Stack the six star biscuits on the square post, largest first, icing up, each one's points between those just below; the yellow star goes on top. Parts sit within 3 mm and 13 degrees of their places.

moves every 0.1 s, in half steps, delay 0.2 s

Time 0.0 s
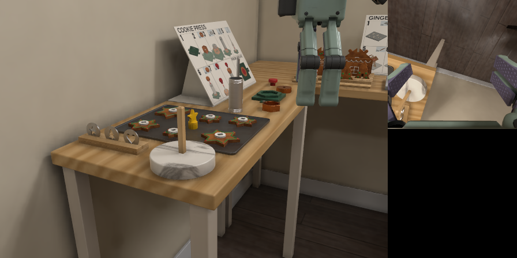C520 R538530362500600500483500402120e548505280

hold
B501498500
B503494500
B505488500
B508482500
B511476500
B513471500
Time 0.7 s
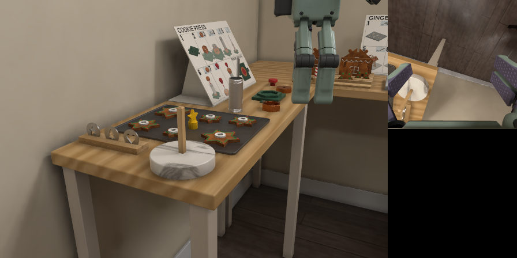C520 R537530365500600500483500402120e547505282

B515467500
B516464500
B517461500
B518459500
B519457499
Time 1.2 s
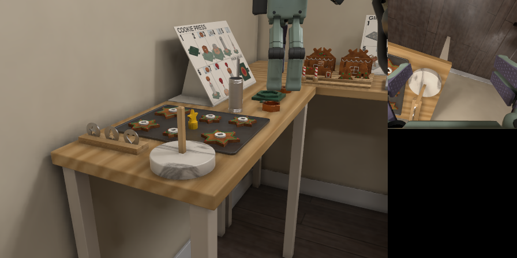C520 R532530383500600500483500402120e543505299

B519457499
B519459500
B518461500
B517463500
B515466500
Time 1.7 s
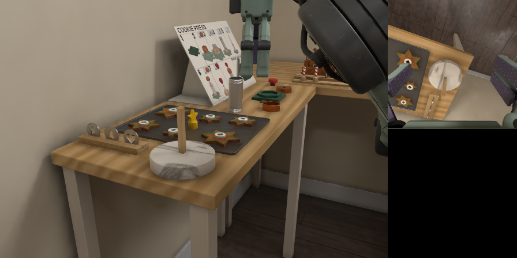C520 R526530408500600500482500402120e537505323

B514469500
B511474500
B509480500
B506486500
B504492500
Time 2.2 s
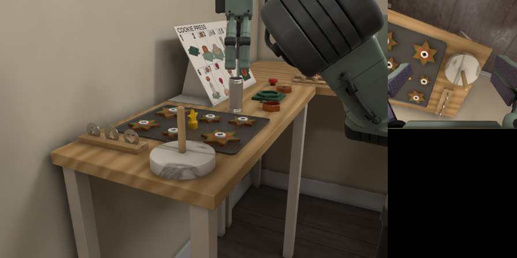C520 R522530425500600500482500402120e532505342

hold
hold
hold
hold
hold
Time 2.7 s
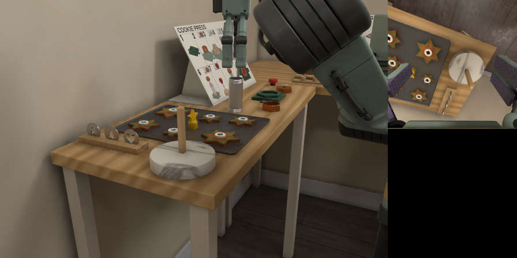C520 R521530428500600500482500402120e531505346

R490508519500498500485
R478516542500496500500
R466524568500494500500
R458530584500490500500e443500569
R453532593502488501500e433510580
R453534593502488501500e431524583
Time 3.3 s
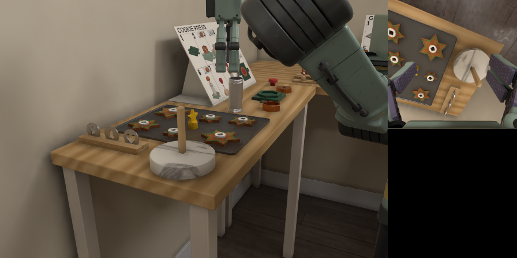C520 R517533436500600500485500401106e527503352

R454534596501488503500e441520586
R453536597501488503500e457508586
R451534596501488503500e464506585
R452534595502488501500e457528590
R451536596502488501500e460534592
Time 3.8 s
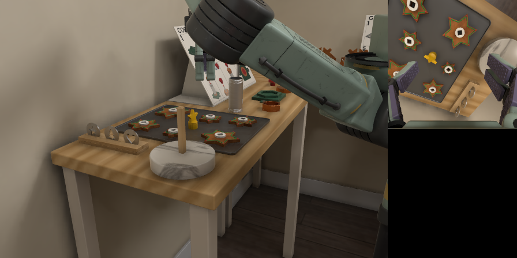C520 R505542461501600499496499400105e511506375

R452536595502488501500e474524588
R453534597503488504500
R453534593503488504500
R454540591501488503500
R455546589502488501500
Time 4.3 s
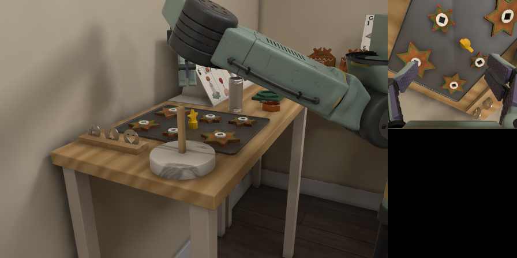C520 R492551487501600499507499400105e503512401

R463556573504490502500
R471562555503492504500
R483558532501494503500
R494546515
R498524504
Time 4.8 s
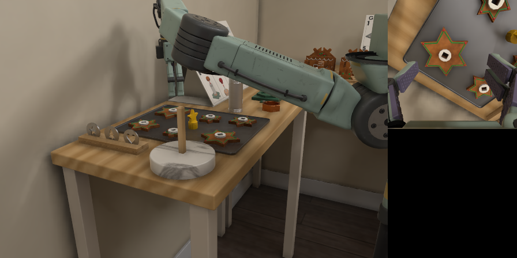C520 R482564507501600499517499401105e502520421

hold
R500500500
hold
R500502500
R500512500
R500524500
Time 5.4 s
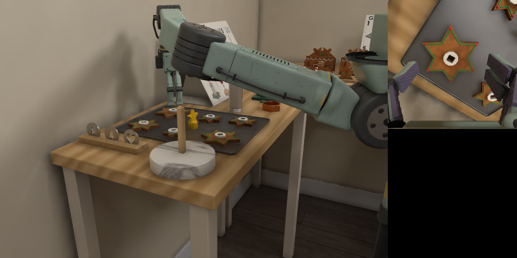C520 R481571509500600500518500402105e501523422

R498530499
R498532499
R500528500
R500520500502500501477
R500512500
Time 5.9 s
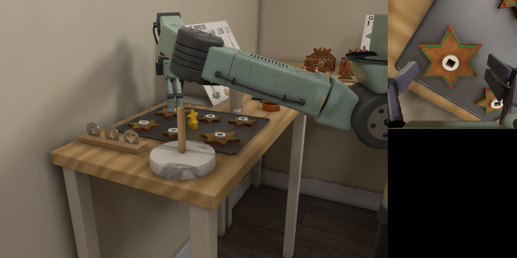C520 R481577509500600500518500402105e500525422

hold
R500502500
hold
hold
hold
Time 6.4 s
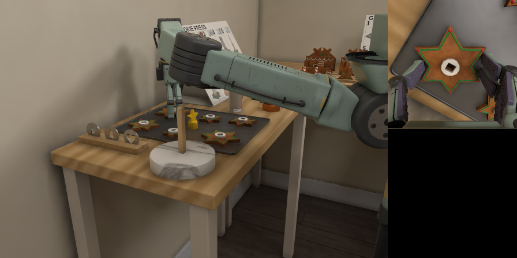C520 R481580509499600500518500402087e499527421

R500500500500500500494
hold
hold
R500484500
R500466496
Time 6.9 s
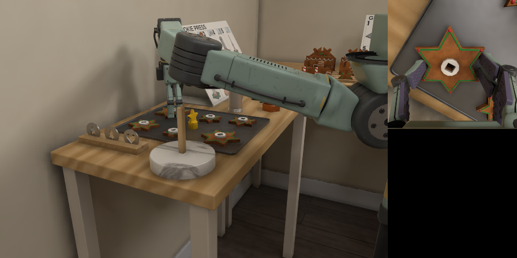C520 R481580509499600500518501402085e499527421

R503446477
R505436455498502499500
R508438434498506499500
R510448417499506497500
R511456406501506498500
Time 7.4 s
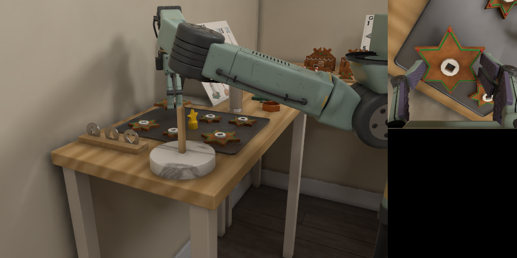C520 R482569504499600500518501402086e500522417

R512460405498506499500
R513462403498506499500
R513464403498506499500
R511464402499506497500
R510464404499506497500
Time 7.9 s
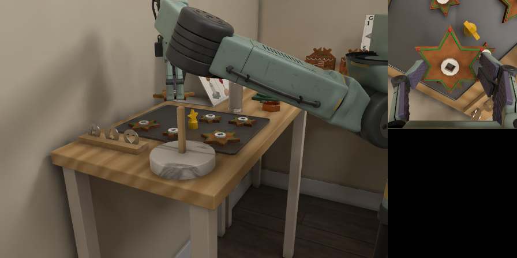C520 R485557480499600501512501401085e502516393

R511464402498506499500
R513466403498504499500
R513470403498504499500
R512476400498506499500
R513484398499506497500e541510422
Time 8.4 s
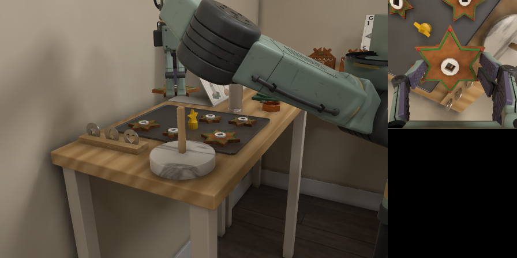C520 R487548455499600501507501400085e509514370

R512490400499506497500e545514424
R511496406498504499500e548510430
R509500419498504499500e554494440
R508502438e548492453
R505502457e529500470
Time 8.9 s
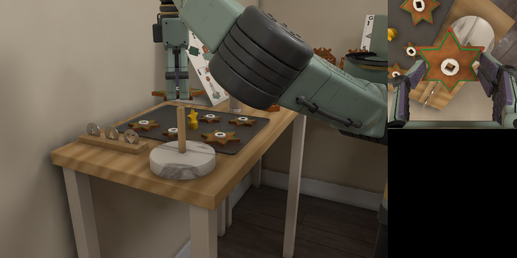C520 R490544428499600501502501400085e520517349

R501502476e515502485
hold
R500500500
hold
hold
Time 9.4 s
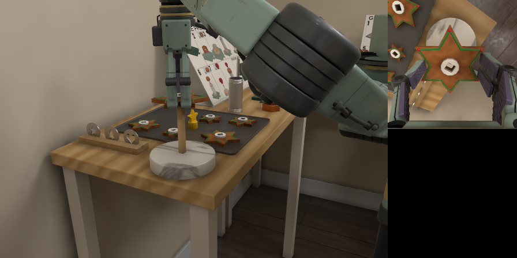C520 R491544418500600500501500400085e527516342

R500506500
R500512500500498500500
R500514500
R500514500
R500516500
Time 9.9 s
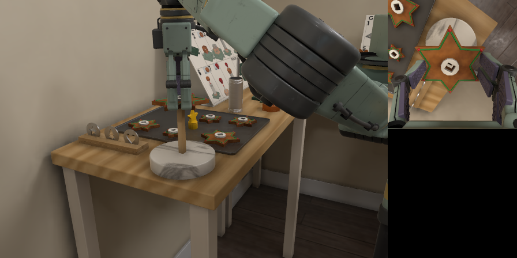C520 R492546418500600500502500400085e527517342

R500520500
R500528500
R500540500
R500554500
R500562500e502524488
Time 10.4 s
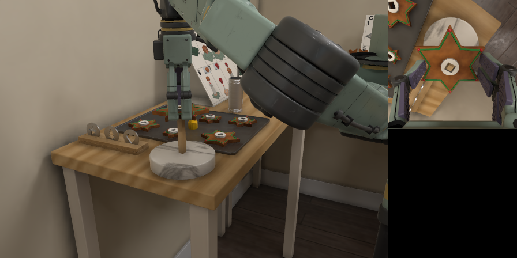C520 R492552418500600500502500400085e527519340

R500564500e514502487
R500562500e515496488
R500552500e506506492
R500540500
R500524500
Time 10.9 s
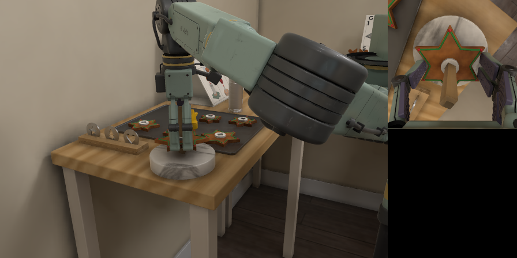C520 R492568418500600500502500400085e528523338

R500510500500500500517
R500502500
R500502500
hold
hold
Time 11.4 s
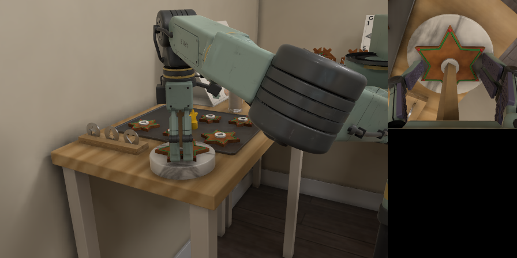C520 R491573418500600500502500400096e528525337

hold
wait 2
R500476500
R500448500500502500500
R502420501500508500500
R504406505500516500500
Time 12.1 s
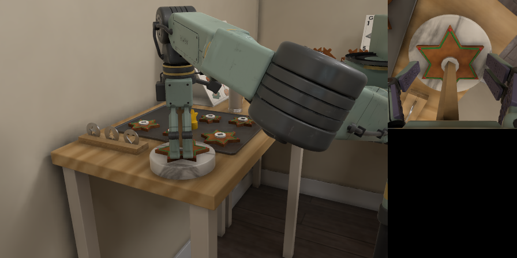C520 R491569418500600500502500400102e528525337

R513398518500520500500
R524408535500520500496e490452536
R540444562500520500500e481458544
R553484580500520500500e472470549
R558518587498522499500e465484549
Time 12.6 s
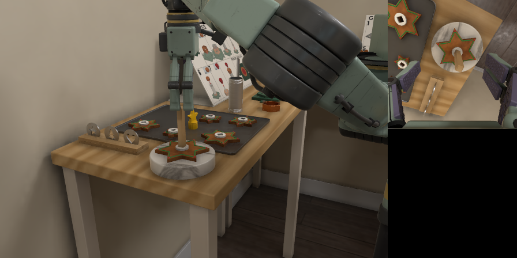C520 R495546423499600500487500401098e528515342

R555538584500522500500e462494550
R553556580501520498500e460502549
R548566573501520498500e458514546
R536576555501518498500e447548540
R522578535503516499500e452562527
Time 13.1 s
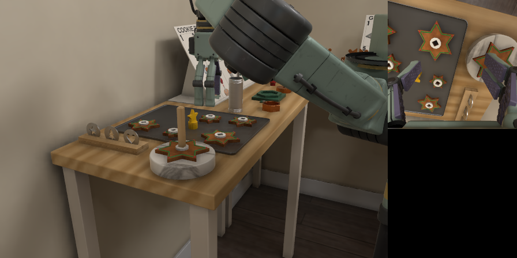C520 R510554445500600499468499405098e519510356

R511566517503510499500
R505548507502506501500
R502526501
hold
hold
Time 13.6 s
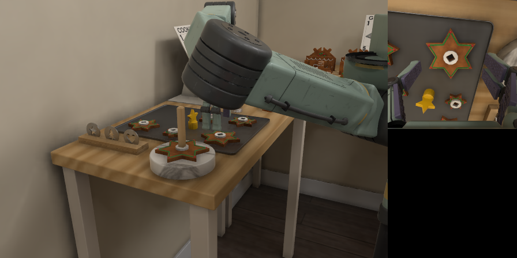C520 R514570452500600500458500409098e510520362

hold
R500510500
R500522500
R500530500
R500532500
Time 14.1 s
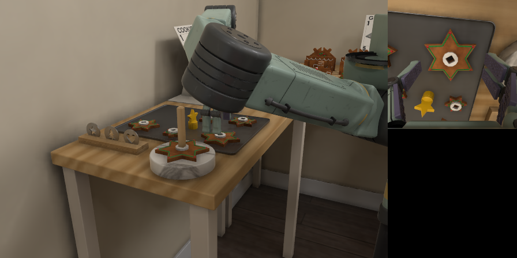C520 R514572452500600500459500409098e510521362

R500528500
R500520500500500500477
R500512500
R500506500
hold
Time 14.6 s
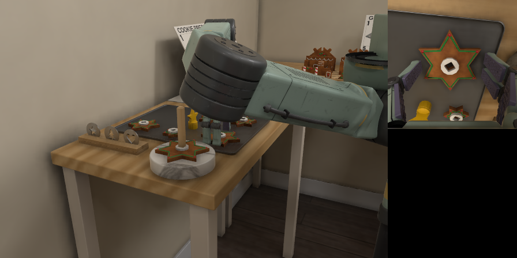C520 R514579452500600500459500409094e509524362

hold
hold
R500482500
R498462499500496500495
R495446493500484500500
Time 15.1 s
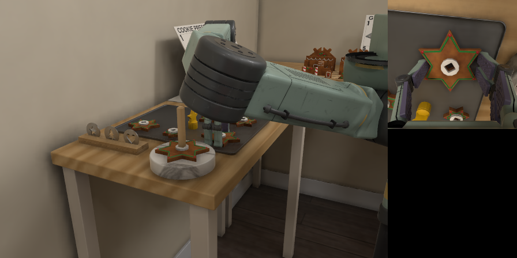C520 R514579452500600500459500409079e508525361

R491438486500472500500
R486434479500466500500
R484440475498464499500
R481442472498464499500
R478442468500464500500
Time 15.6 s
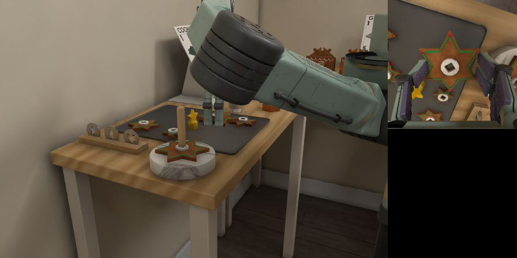C520 R512564448500600500478500402078e513518359

R477446463500464500500e538468475
R476452460500464500500
R472458458500464500500
R467464451500462500500
R466474448498464499500
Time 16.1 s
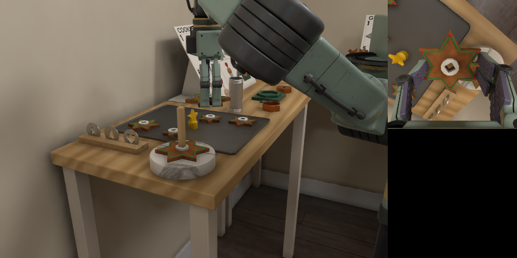C520 R506549439500600501512501401078e522510353

R465480446498464499500
R464488445499464502500
R462494444499466502500
R467498451500478500500
R475502462500490500500e515502485
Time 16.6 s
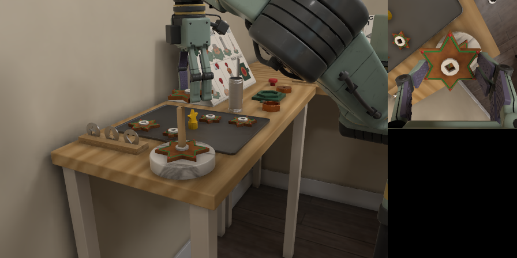C520 R497544425500600500544500410078e530508345

R488502480
R497500494
hold
hold
R499506502
R499512502500498500500
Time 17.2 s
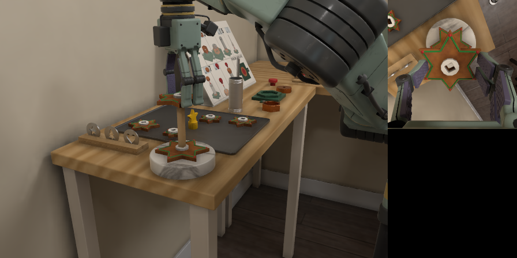C520 R492544418500600500551500414078e533508342

R499516502
R500516500
R500516500
R500518500
R500532500
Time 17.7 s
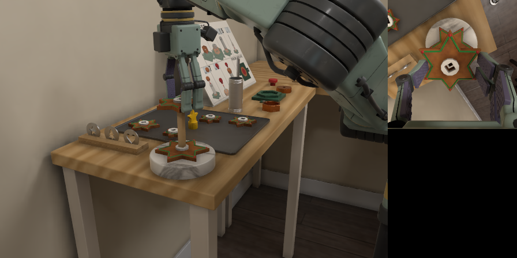C520 R492547418500600500552500414078e533509341

R500546500
R500560500
R500568500
R500562500
R500550500
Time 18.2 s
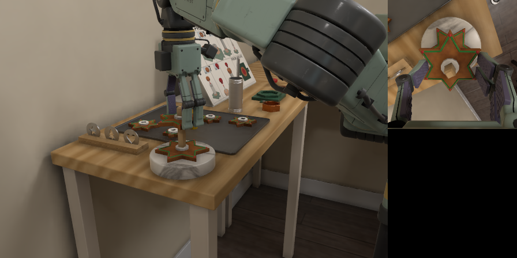C520 R492557418500600500552500414078e532514339

R500534500
R500516500500500500517
R500506500
R500502500
hold
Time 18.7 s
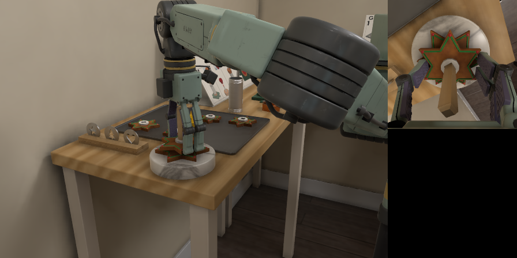C520 R492569418500600500552500414079e531519337

hold
hold
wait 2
R500476500e507482504
R500450500
R498422504500496500500
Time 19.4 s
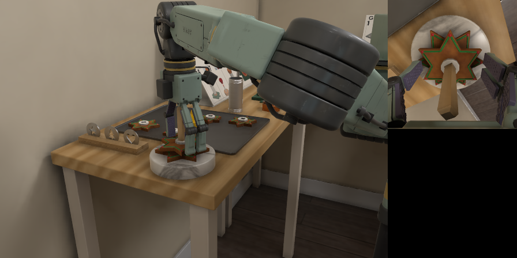C520 R492569418500600500552500414095e531519337

R495408509500492500496
R486408527498488499500
R477422549498488499500e456476558
R465458574500488500500e438492569
R455494589500488500500
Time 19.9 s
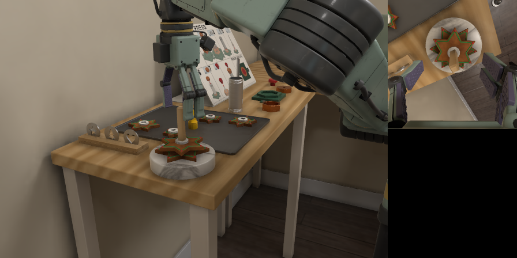C520 R491549421500600500556500417091e531509343

R451514596500488500500e433504584
R452522599500488500500e430522585
R453530597501488503500e441522586
R452532595501488503500
R451530596501488503500
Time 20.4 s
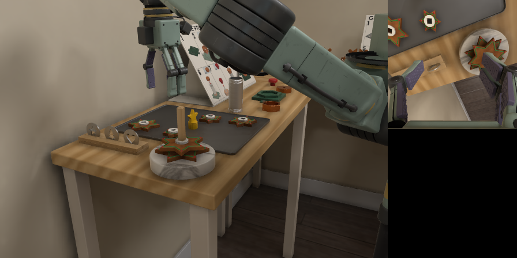C520 R480546444501600500565499424091e514509364

R453532593501488503500
R457540590501488503500
R459550587501488503500
R465564570502490501500
R474570550502490501500
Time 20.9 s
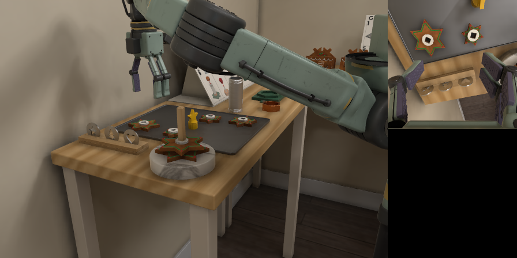C520 R468554468501600499573499432091e504513388

R486562527501494503500
R494546511
R498528504
hold
hold
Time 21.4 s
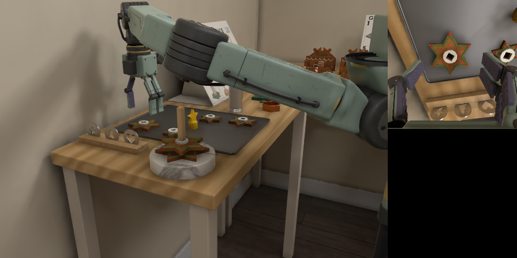C520 R462569480500600500577500436091e500521399

hold
R502512501
R502524501
R500532500
R498532499
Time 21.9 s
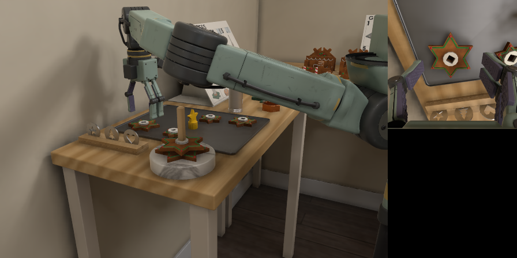C520 R462572480500600500577500436091e500521398

R498528499
R500520500500500500477
R500512500
hold
R500502500
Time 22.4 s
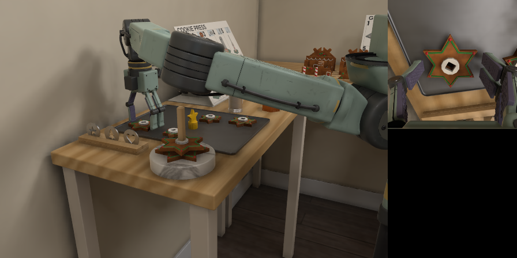C520 R462579480500600500577500436090e498525397

hold
hold
hold
R500500500500500500494
hold
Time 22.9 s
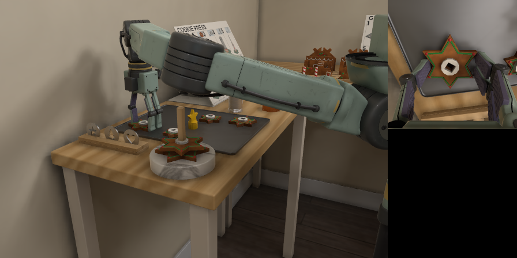C520 R462579480500600500577500436072e498525397

hold
R500484500
R502464496500502500500
R510442481500512500500
R518430462500522500500
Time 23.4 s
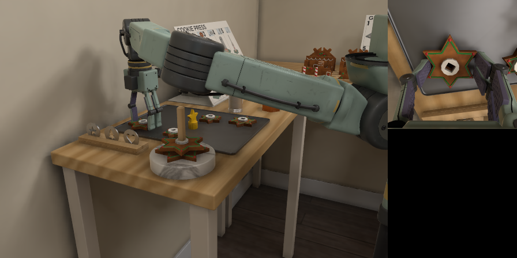C520 R462577480500600500577500436071e498525397

R526430442500530500500
R535440430499534497500
R539446421499536497500
R540448420499536497500
R539450419498534499500
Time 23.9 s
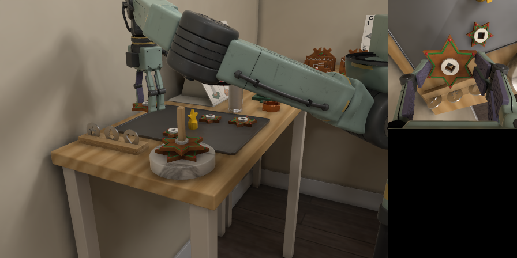C520 R469560466500600501559501420071e503517386

R539452417498534499500
R541456413498536499500
R544462412499538497500
R545470411499536497500
R543478410499536497500
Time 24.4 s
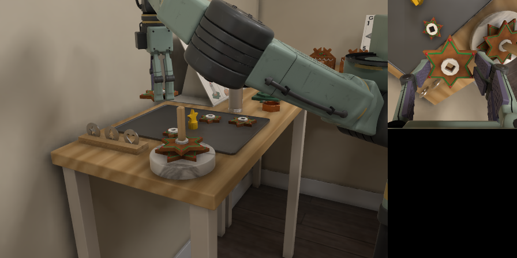C520 R479547444499600500530501405071e511514366

R540488415498532499500e545508431
R536494424498526499500e556492437
R528500442498516499500e548490453
R521502461e530502468
R509504478499502497500e515504485
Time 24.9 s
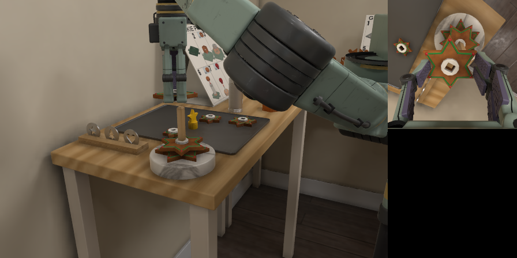C520 R490543422499600500503500400071e523516347

hold
R500500500
hold
hold
R500506500
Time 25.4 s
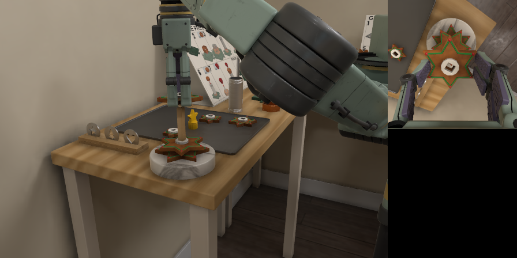C520 R492544418500600500501500400071e527516342

R500512500
R500516500
R500516500
R500516500
R500518500
R500528500
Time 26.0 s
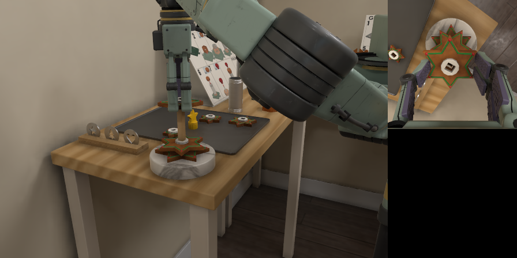C520 R492547418500600500501500400071e527518342

R500538500
R500550500e505514487
R500556500e516496486
R500552500e515494488
R500542500e506506492
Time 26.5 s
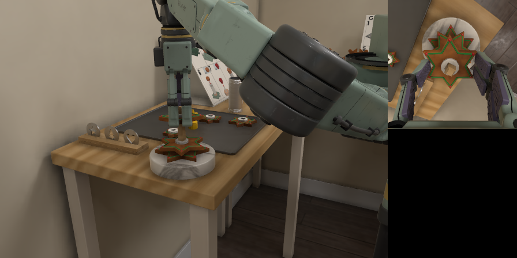C520 R492555418500600500501500400071e527521340

R500526500e501510494
R500514500500500500517
R500504500
hold
hold
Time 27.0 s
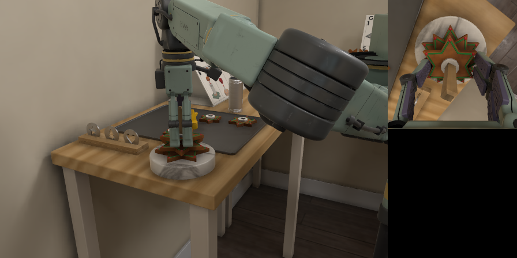C520 R492565418500600500501500400072e529522338

hold
hold
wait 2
R500476500
R502450501
R505422507
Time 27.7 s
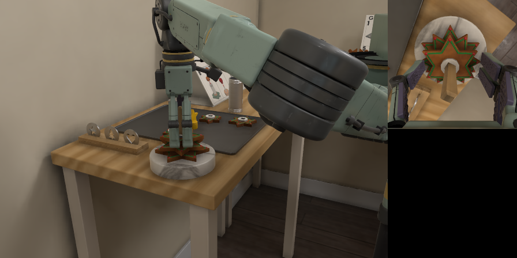C520 R492565418500600500501500400088e528522338

R511412517500500500496
R527428544
R543456568e487454545
R552488582e483458550
R556510586e464486551
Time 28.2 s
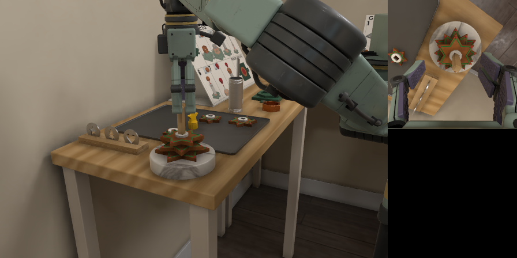C520 R495547423500600500501500400085e528513343

R558522592e449502559
R558526592e440516566
R556528591e441516573
R557530589e444518581
R555530588e450516587
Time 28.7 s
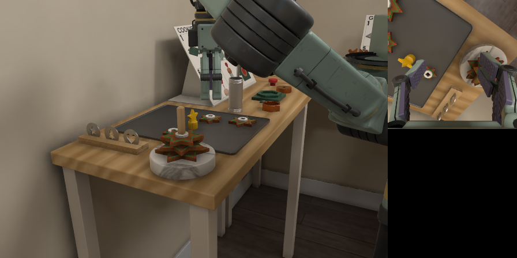C520 R510549446500600499501499400084e518509359

R557530589e459510589
R556532586e460518597
R554536583e467518596
R547546574e478514584
R537552558e480526568
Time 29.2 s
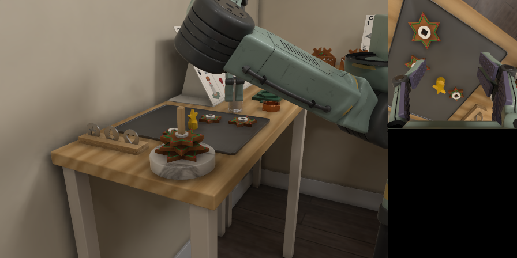C520 R525557469500600499501499400084e506512383

R522550535e477544544
R508542515e483540520
R501524503
R500506500
hold
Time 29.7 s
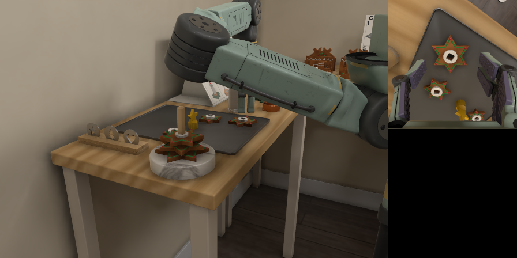C520 R533569482500600499501499400084e500520399

hold
hold
hold
R500512500
R500524500
R500532500
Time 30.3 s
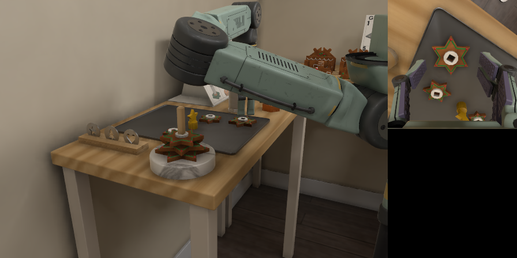C520 R533570482500600500501500400084e500520399

R500532500
R500528500
R501520498500500500477
R500512500
hold
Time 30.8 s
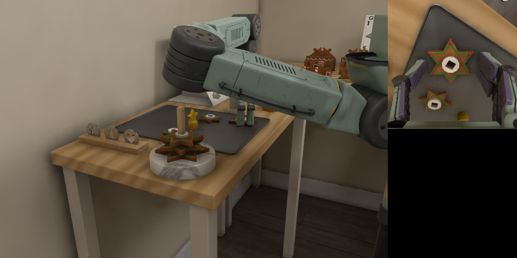C520 R533578482500600500501500400084e499524399

R500502500
hold
hold
R500500500500500500494
hold
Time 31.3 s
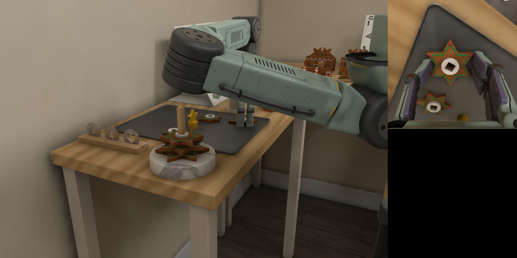C520 R533579482500600500501500400065e498524399

hold
R498482499
R497462496500496500500
R491448484500484500500
R483444473500472500500
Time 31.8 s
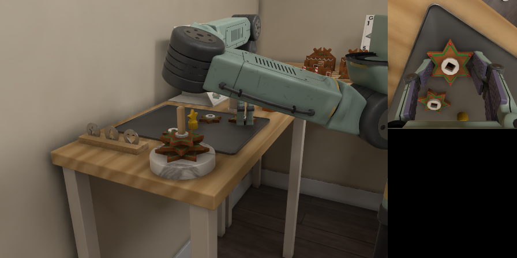C520 R533576482500600500501500400064e499524399

R477450463500466500500
R472458458498464499500
R471464453498462499500
R469466452500460500500
R468470449499462502500
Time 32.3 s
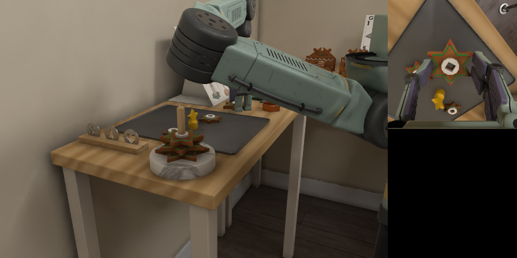C520 R528563473500600500529500404064e502517389

R466472448497462501500
R468472449498462499500
R470474450500462500500
R468474449500462500500
R466472448500462500500
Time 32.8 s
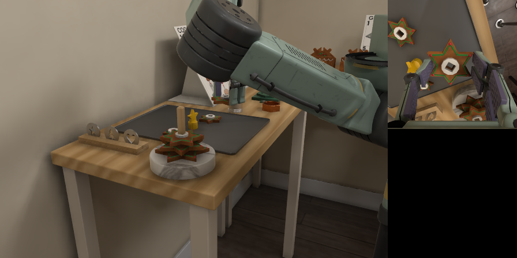C520 R519555460500600500561500421064e508513373

R466472448500462500500
R468474449497462501500
R466474448497462501500
R466476448500462500500
R466480448500462500500
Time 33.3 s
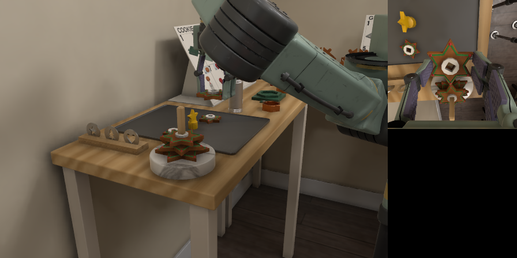C520 R510548446500600500585500447064e516510360

R467484446500462500500
R465486446498462499500
R464490445498462499500
R464494445499464502500
R465498446499466502500
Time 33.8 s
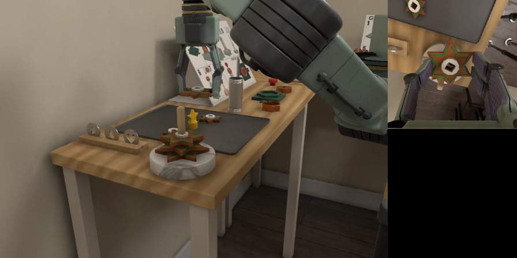C520 R501543432501600500598499480064e525509350

R470500450499478502500
R475502462500490500500
R484502478
hold
hold
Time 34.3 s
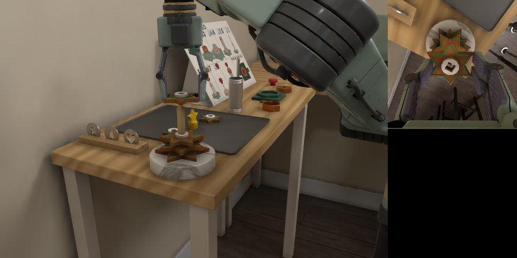C520 R493543419500600501600500502064e531510343

R502500501
hold
R500508500
R500514500
R500516500
R500514500e504498497
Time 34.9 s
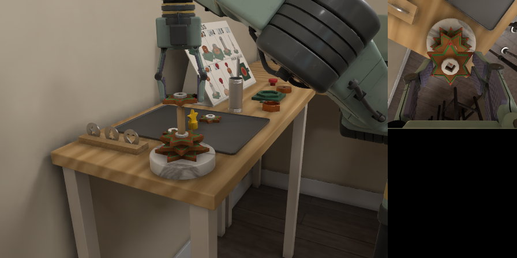C520 R492544419500600500600500501064e531510342

R500516500
R500520500
R500532500
R500542500
R500550500
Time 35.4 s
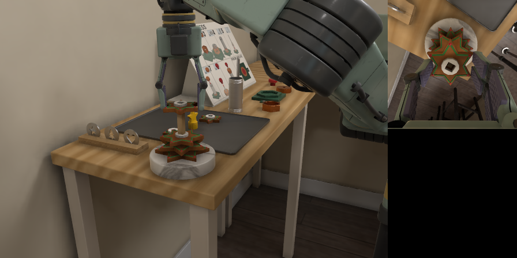C520 R492548419500600500600500501064e532511341

R500550500
R500536500
R500520500499500502517
R500510500
R500504500500500500500
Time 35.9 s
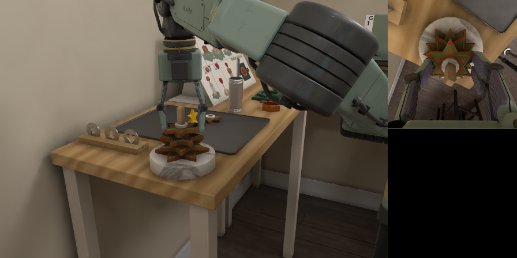C520 R492560419500600500600500501064e531516339

hold
hold
hold
hold
hold
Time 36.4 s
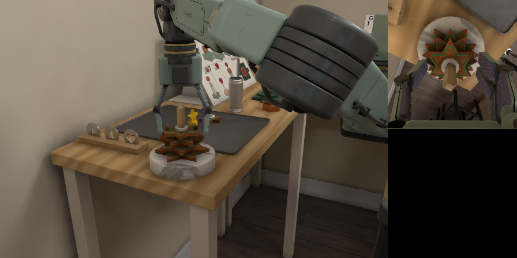C520 R492561419500600500600500501081e531517339

R500478500
R501454503
R502432513500504500500
R507424529500506500494
R515444558498508499500
R521476584498508499500
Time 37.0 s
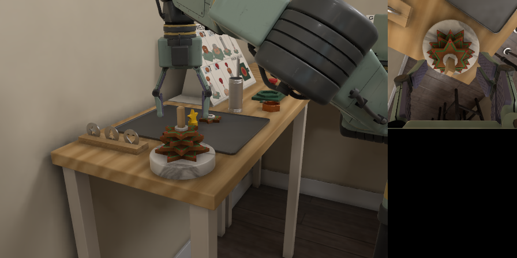C520 R493551421500600500600500500081e531513341

R522504595500508500500e441502564
R524518596500508500500e439514565
R525528595500508500500e446510569
R524528596500508500500e442520576
R522528595502508501500e445522577
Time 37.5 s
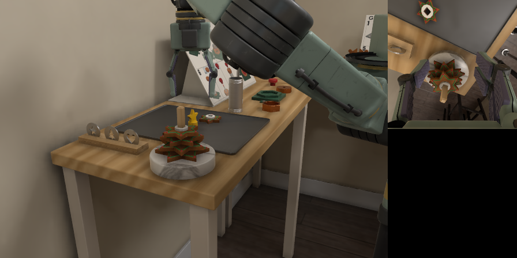C520 R499548443500600499600500492075e520509356

R524532596503510499500
R525530595503508499500
R525530595502508501500
R523532594502508501500e463530591
R522536591502508501500e464542590
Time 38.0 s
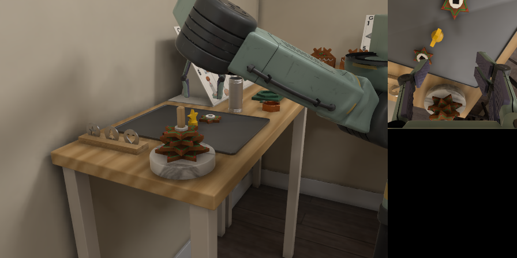C520 R505556469500600499599500485075e507511378

R518542582502508501500
R514542564502506501500
R510542541502504501500
R504536518
R500520504
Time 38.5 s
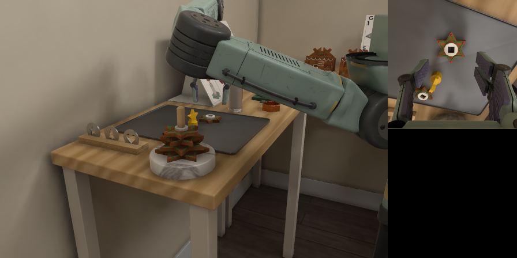C520 R511566490500600499598500478075e501518400

R500506500
hold
hold
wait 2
R500512500
R500524500
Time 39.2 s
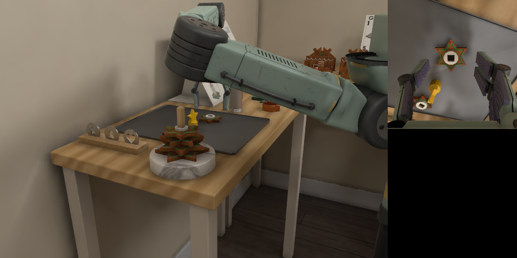C520 R511570491500600500598500478075e500520402

R497532501
R498532499
R500528500
R500520500500500500477
R500512500
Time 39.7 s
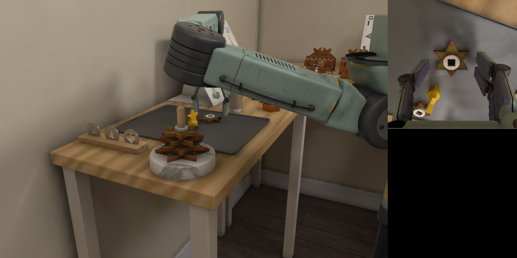C520 R511576491500600500598500478075e499522402

hold
hold
R500500500
hold
hold
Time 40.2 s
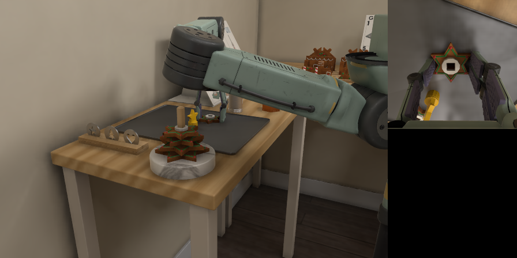C520 R511579491500600500598500478057e499524402

R500482500501502498495
R500460496
R495436479500504500500
R490424459499508502500
R483426434500510500500
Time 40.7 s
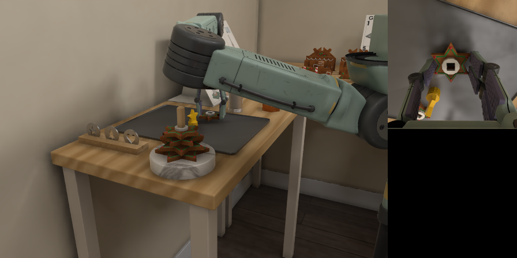C520 R511575491500600500597500477055e499522401

R480440417498510499500
R477450406498512499500
R475454401498512499500
R474458400498512499500
R474458400498512499500
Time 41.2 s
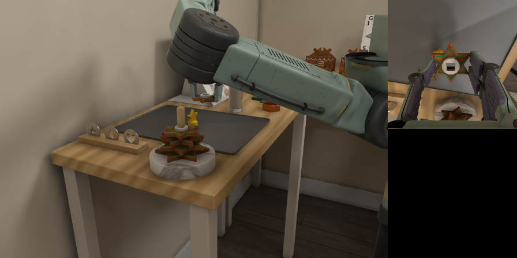C520 R506557473500600501595501468055e503517384

R475460398498512499500e536496419
R475464398498512499500e547486421
R476470397498512499500e548492421
R475476398497510501500e555488425
R475486398497510501500e558492429
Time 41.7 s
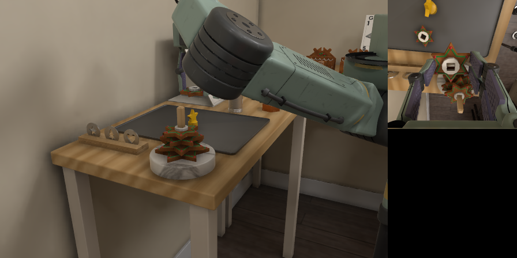C520 R499546446500600501591500458055e512517362

R478494409498510499500e560488437
R482502432e547492455
R487504452
R494504477
hold
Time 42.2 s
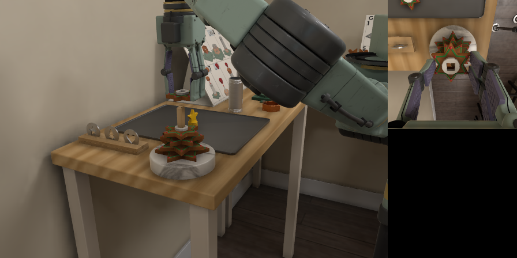C520 R493543422501600500587500451055e526515344

R500500500
hold
hold
R500506500
R500514500
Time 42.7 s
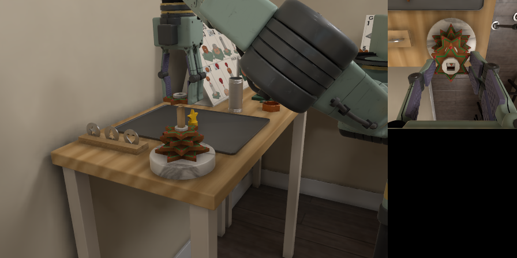C520 R492543419500600500587499451055e527515343

R498516499
R500516500502500501500
R500516500
R500518500
R500526500
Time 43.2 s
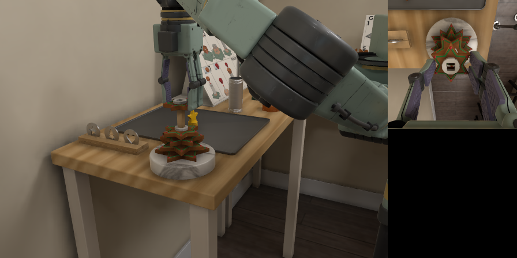C520 R492547419500600500587500451055e527517342

R500532500
R500534500
R500534500
R498526499
R500514500500500500517
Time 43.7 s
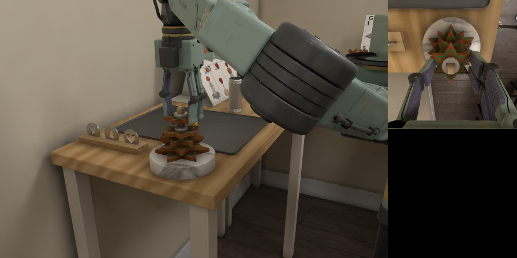C520 R492554419500600500587500451055e527521340

R500506500
hold
hold
R500500500
hold
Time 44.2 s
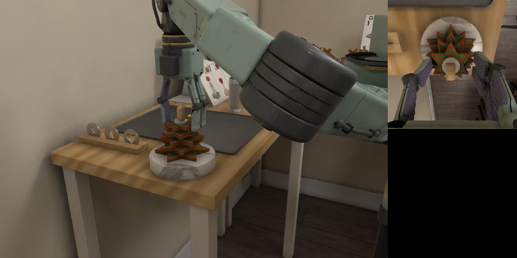C520 R492557419500600500587500451071e526523339

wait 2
R499478502
R499452506500500500494
R495438527500498500500
R490442553500494500500
R486472578500494500500
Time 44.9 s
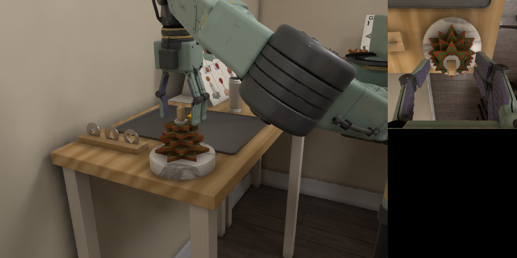C520 R492553419500600500587500451072e526520341

R483508593499494502500
R484536595500494500500
R484548595500494500500
R484556591502494501500
R485558585502492501500
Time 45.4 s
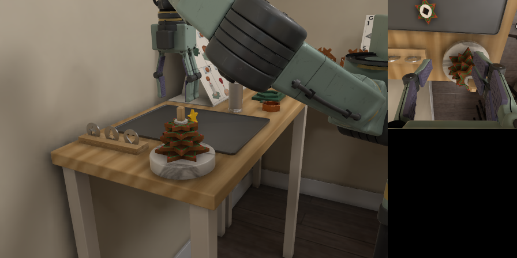C520 R488548439500600500589500455066e517513357

R486562574502494501500
R488564561501496503500
R493556539502496501500
R497544519
R499526506502500501500
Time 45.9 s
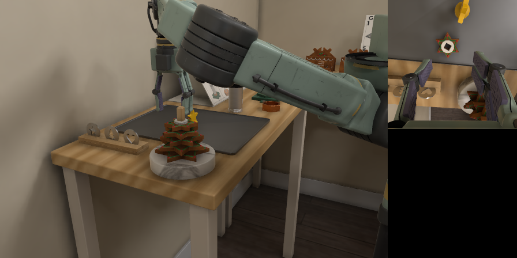C520 R485564460500600499592499460066e507516374

hold
hold
hold
R500512500
R500524500
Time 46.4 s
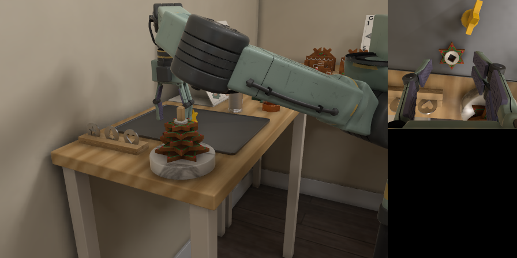C520 R484570463500600500592500461066e505518375

R500530500
R500532500
R500528500
R500520500500500500477
R500512500
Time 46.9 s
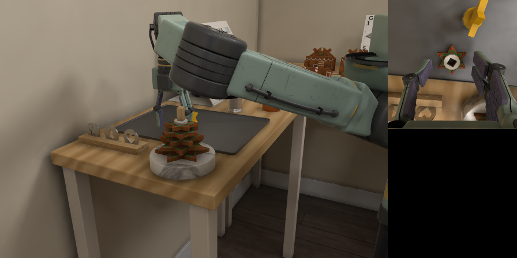C520 R484576463500600500592500461066e504521375

hold
hold
hold
hold
hold
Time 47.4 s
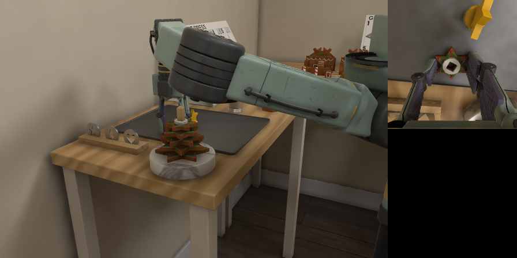C520 R484578463500600500592500461048e504522375

R500500500500500500494
hold
hold
R501482498
R500462496500498500500
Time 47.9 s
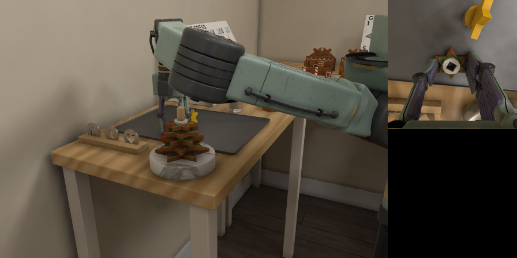C520 R484578463500600500592500461047e504522375

R503438481500492500500
R507424465500484500500
R510418447500478500500
R511422436500478500500
R512426427498476499500
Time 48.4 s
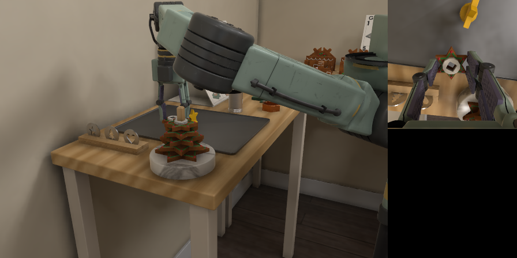C520 R485566459500600500594501467047e507517372

R514432422498476499500e551464446
R515442415498476499500
R517452412499478497500
R515466411499480497500
R513482419498482499500
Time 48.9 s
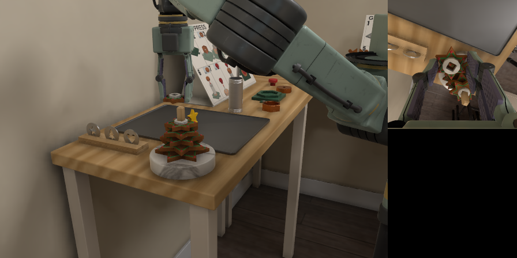C520 R488547439499600500599501488047e520508357

R512494434498488499500
R508502455
R503502477
R501502494
hold
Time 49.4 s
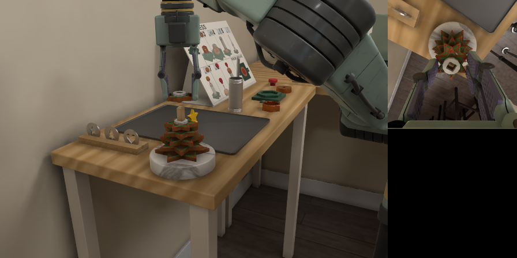C520 R492543420500600500600500501047e531509343

R500500500500498500500
hold
hold
R500508500500502500500
R500516500
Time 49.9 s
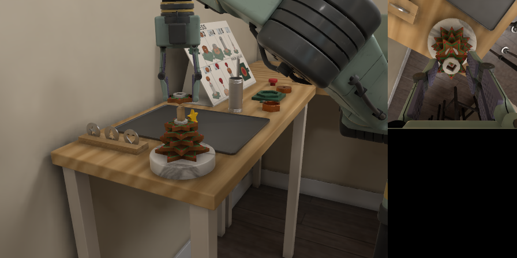C520 R492543419500600500600500501047e532509343

R500518500
R498516499
R500516500
R500518500
R500526500
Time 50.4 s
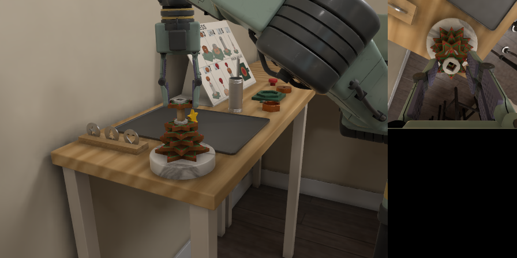C520 R492546419500600500600500501047e531510342

R500528500
R500524500
R500516500500500500517
R498510499
hold
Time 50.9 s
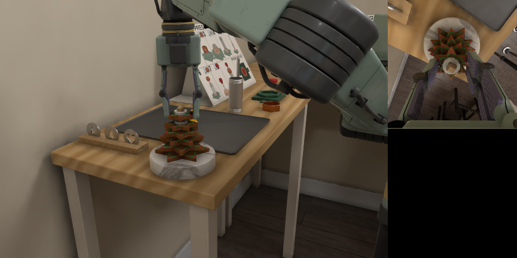C520 R492552419500600500600500501047e531513341

hold
hold
hold
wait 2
R503474504500502500500
R502452513500504500468
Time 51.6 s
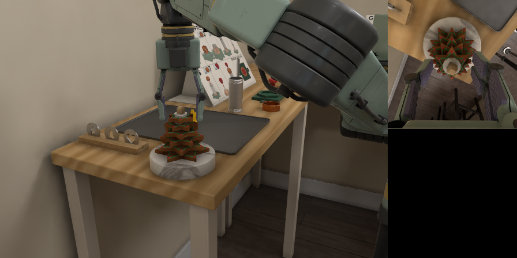C520 R492554419500600500600500501064e531513340

R504452548502516501500
R506470582500528500500
R507494603500536500500
R509512607500536500500
R510524609500536500500
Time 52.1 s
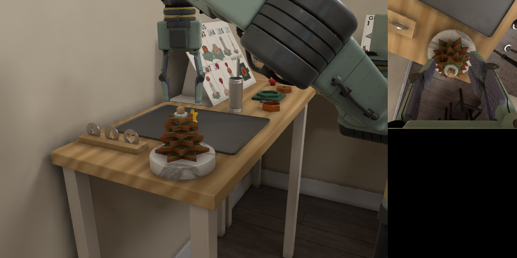C520 R493545428500600500599500489051e526509348

R508528608500536500500e452498583
R508532608502536501500e454504587
R508534604502536501500
R508540597502534501500
R507546581502530501500
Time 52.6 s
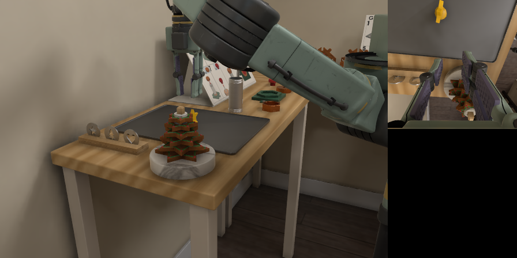C520 R495550457500600499590499457032e512508371

R506546553502520501500
R502540526502510501500
R500524509
hold
hold
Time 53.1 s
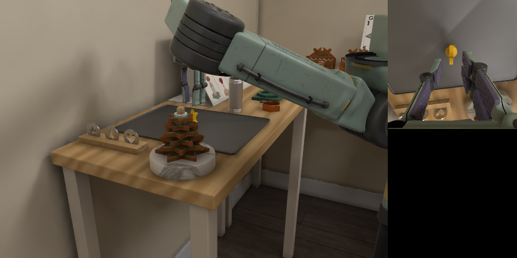C520 R497561475500600499578499438032e504514386

hold
hold
R500518500
R500536500
R498540499
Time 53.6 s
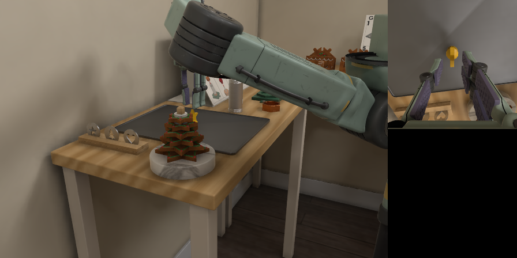C520 R497563475500600500578500438032e504514386

R498536499
R500528500
R500520500500500500468
R500512500
hold
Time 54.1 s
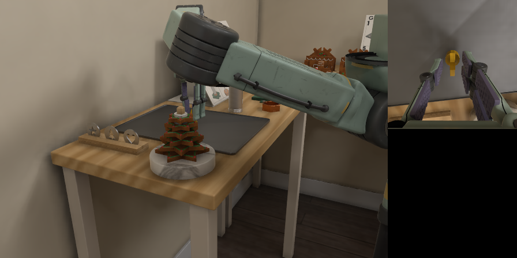C520 R497572475500600500578500438032e502518386

hold
hold
hold
R500484500
R500464496
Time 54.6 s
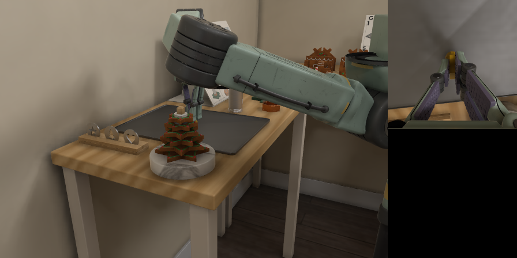C520 R497573475500600500578500438008e502519386

R498442478500498500500
R496428460500494500500
R494428438500492500500
R495434425500492500500
R492442417498494499500
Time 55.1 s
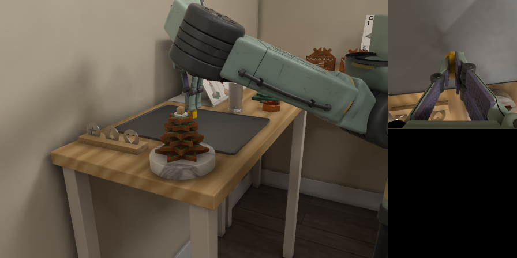C520 R497562471500600500579500439007e505514382

R492444412498494499500
R492448412498492499500
R491452409498492499500
R491456407498492499500
R491464405498492499500
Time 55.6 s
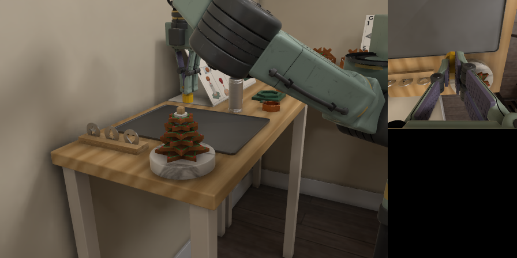C520 R494546449499600501583501445007e514510364

R492476408498494499500
R494488418498494499500
R493498435
R496502452
R498502478
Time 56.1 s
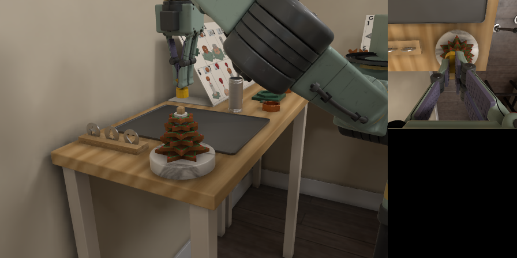C520 R492537425500600501587501450007e524512348

R499500493
hold
hold
R498508499
R498514499
R500516500
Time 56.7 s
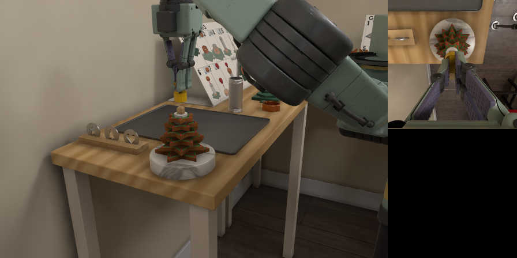C520 R492537419500600500587500451007e526514344

R500514500
R500516500
R500518500
R500516500
R500512500500500500521
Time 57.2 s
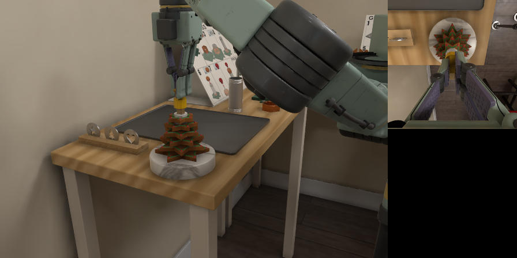C520 R491541419500600500587500451007e526516343

R500508500
hold
hold
hold
hold
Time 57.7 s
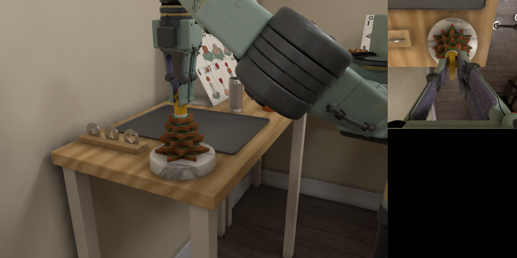C520 R491544419500600500587500451021e526517343

hold
hold
R500480500e505486503
R502456501e507474508
R507434499e509464514
R517424498
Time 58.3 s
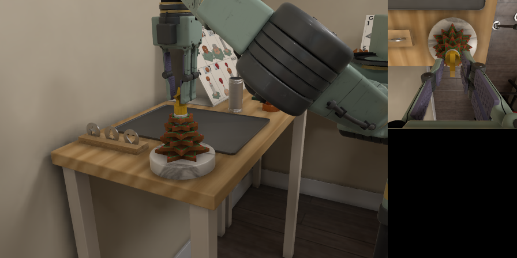C520 R491541419500600500587500451029e526516343

R540436494
R559462491
R557480490
R542490493
R522496496501500498500
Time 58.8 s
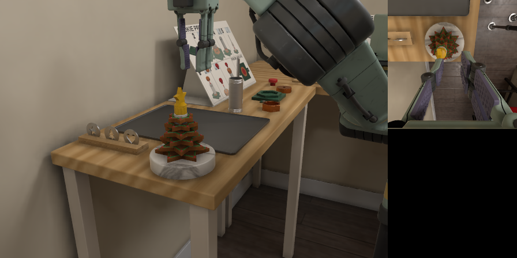C520 R501526417499600500587501451029e531508344

hold
hold
hold
hold
hold
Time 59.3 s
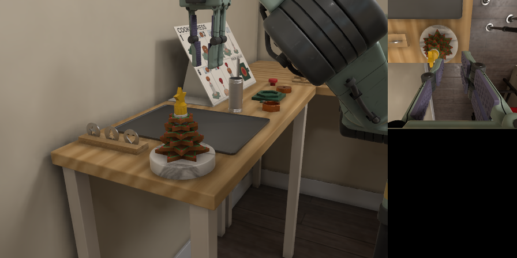C520 R505526417500600500587500451029e533508342

hold
hold
hold
hold
hold
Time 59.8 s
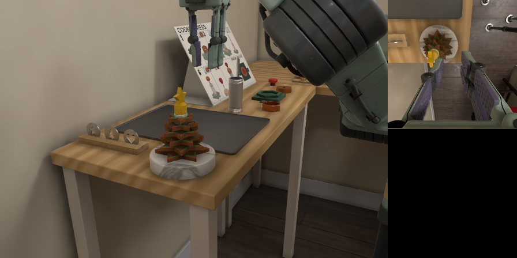C520 R505526417500600500587500451029e533508342

hold
hold
hold
hold
hold
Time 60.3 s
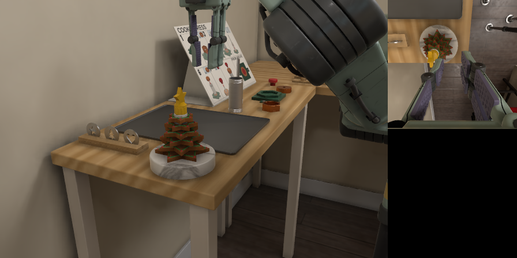C520 R505526417500600500587500451029e533508342

done
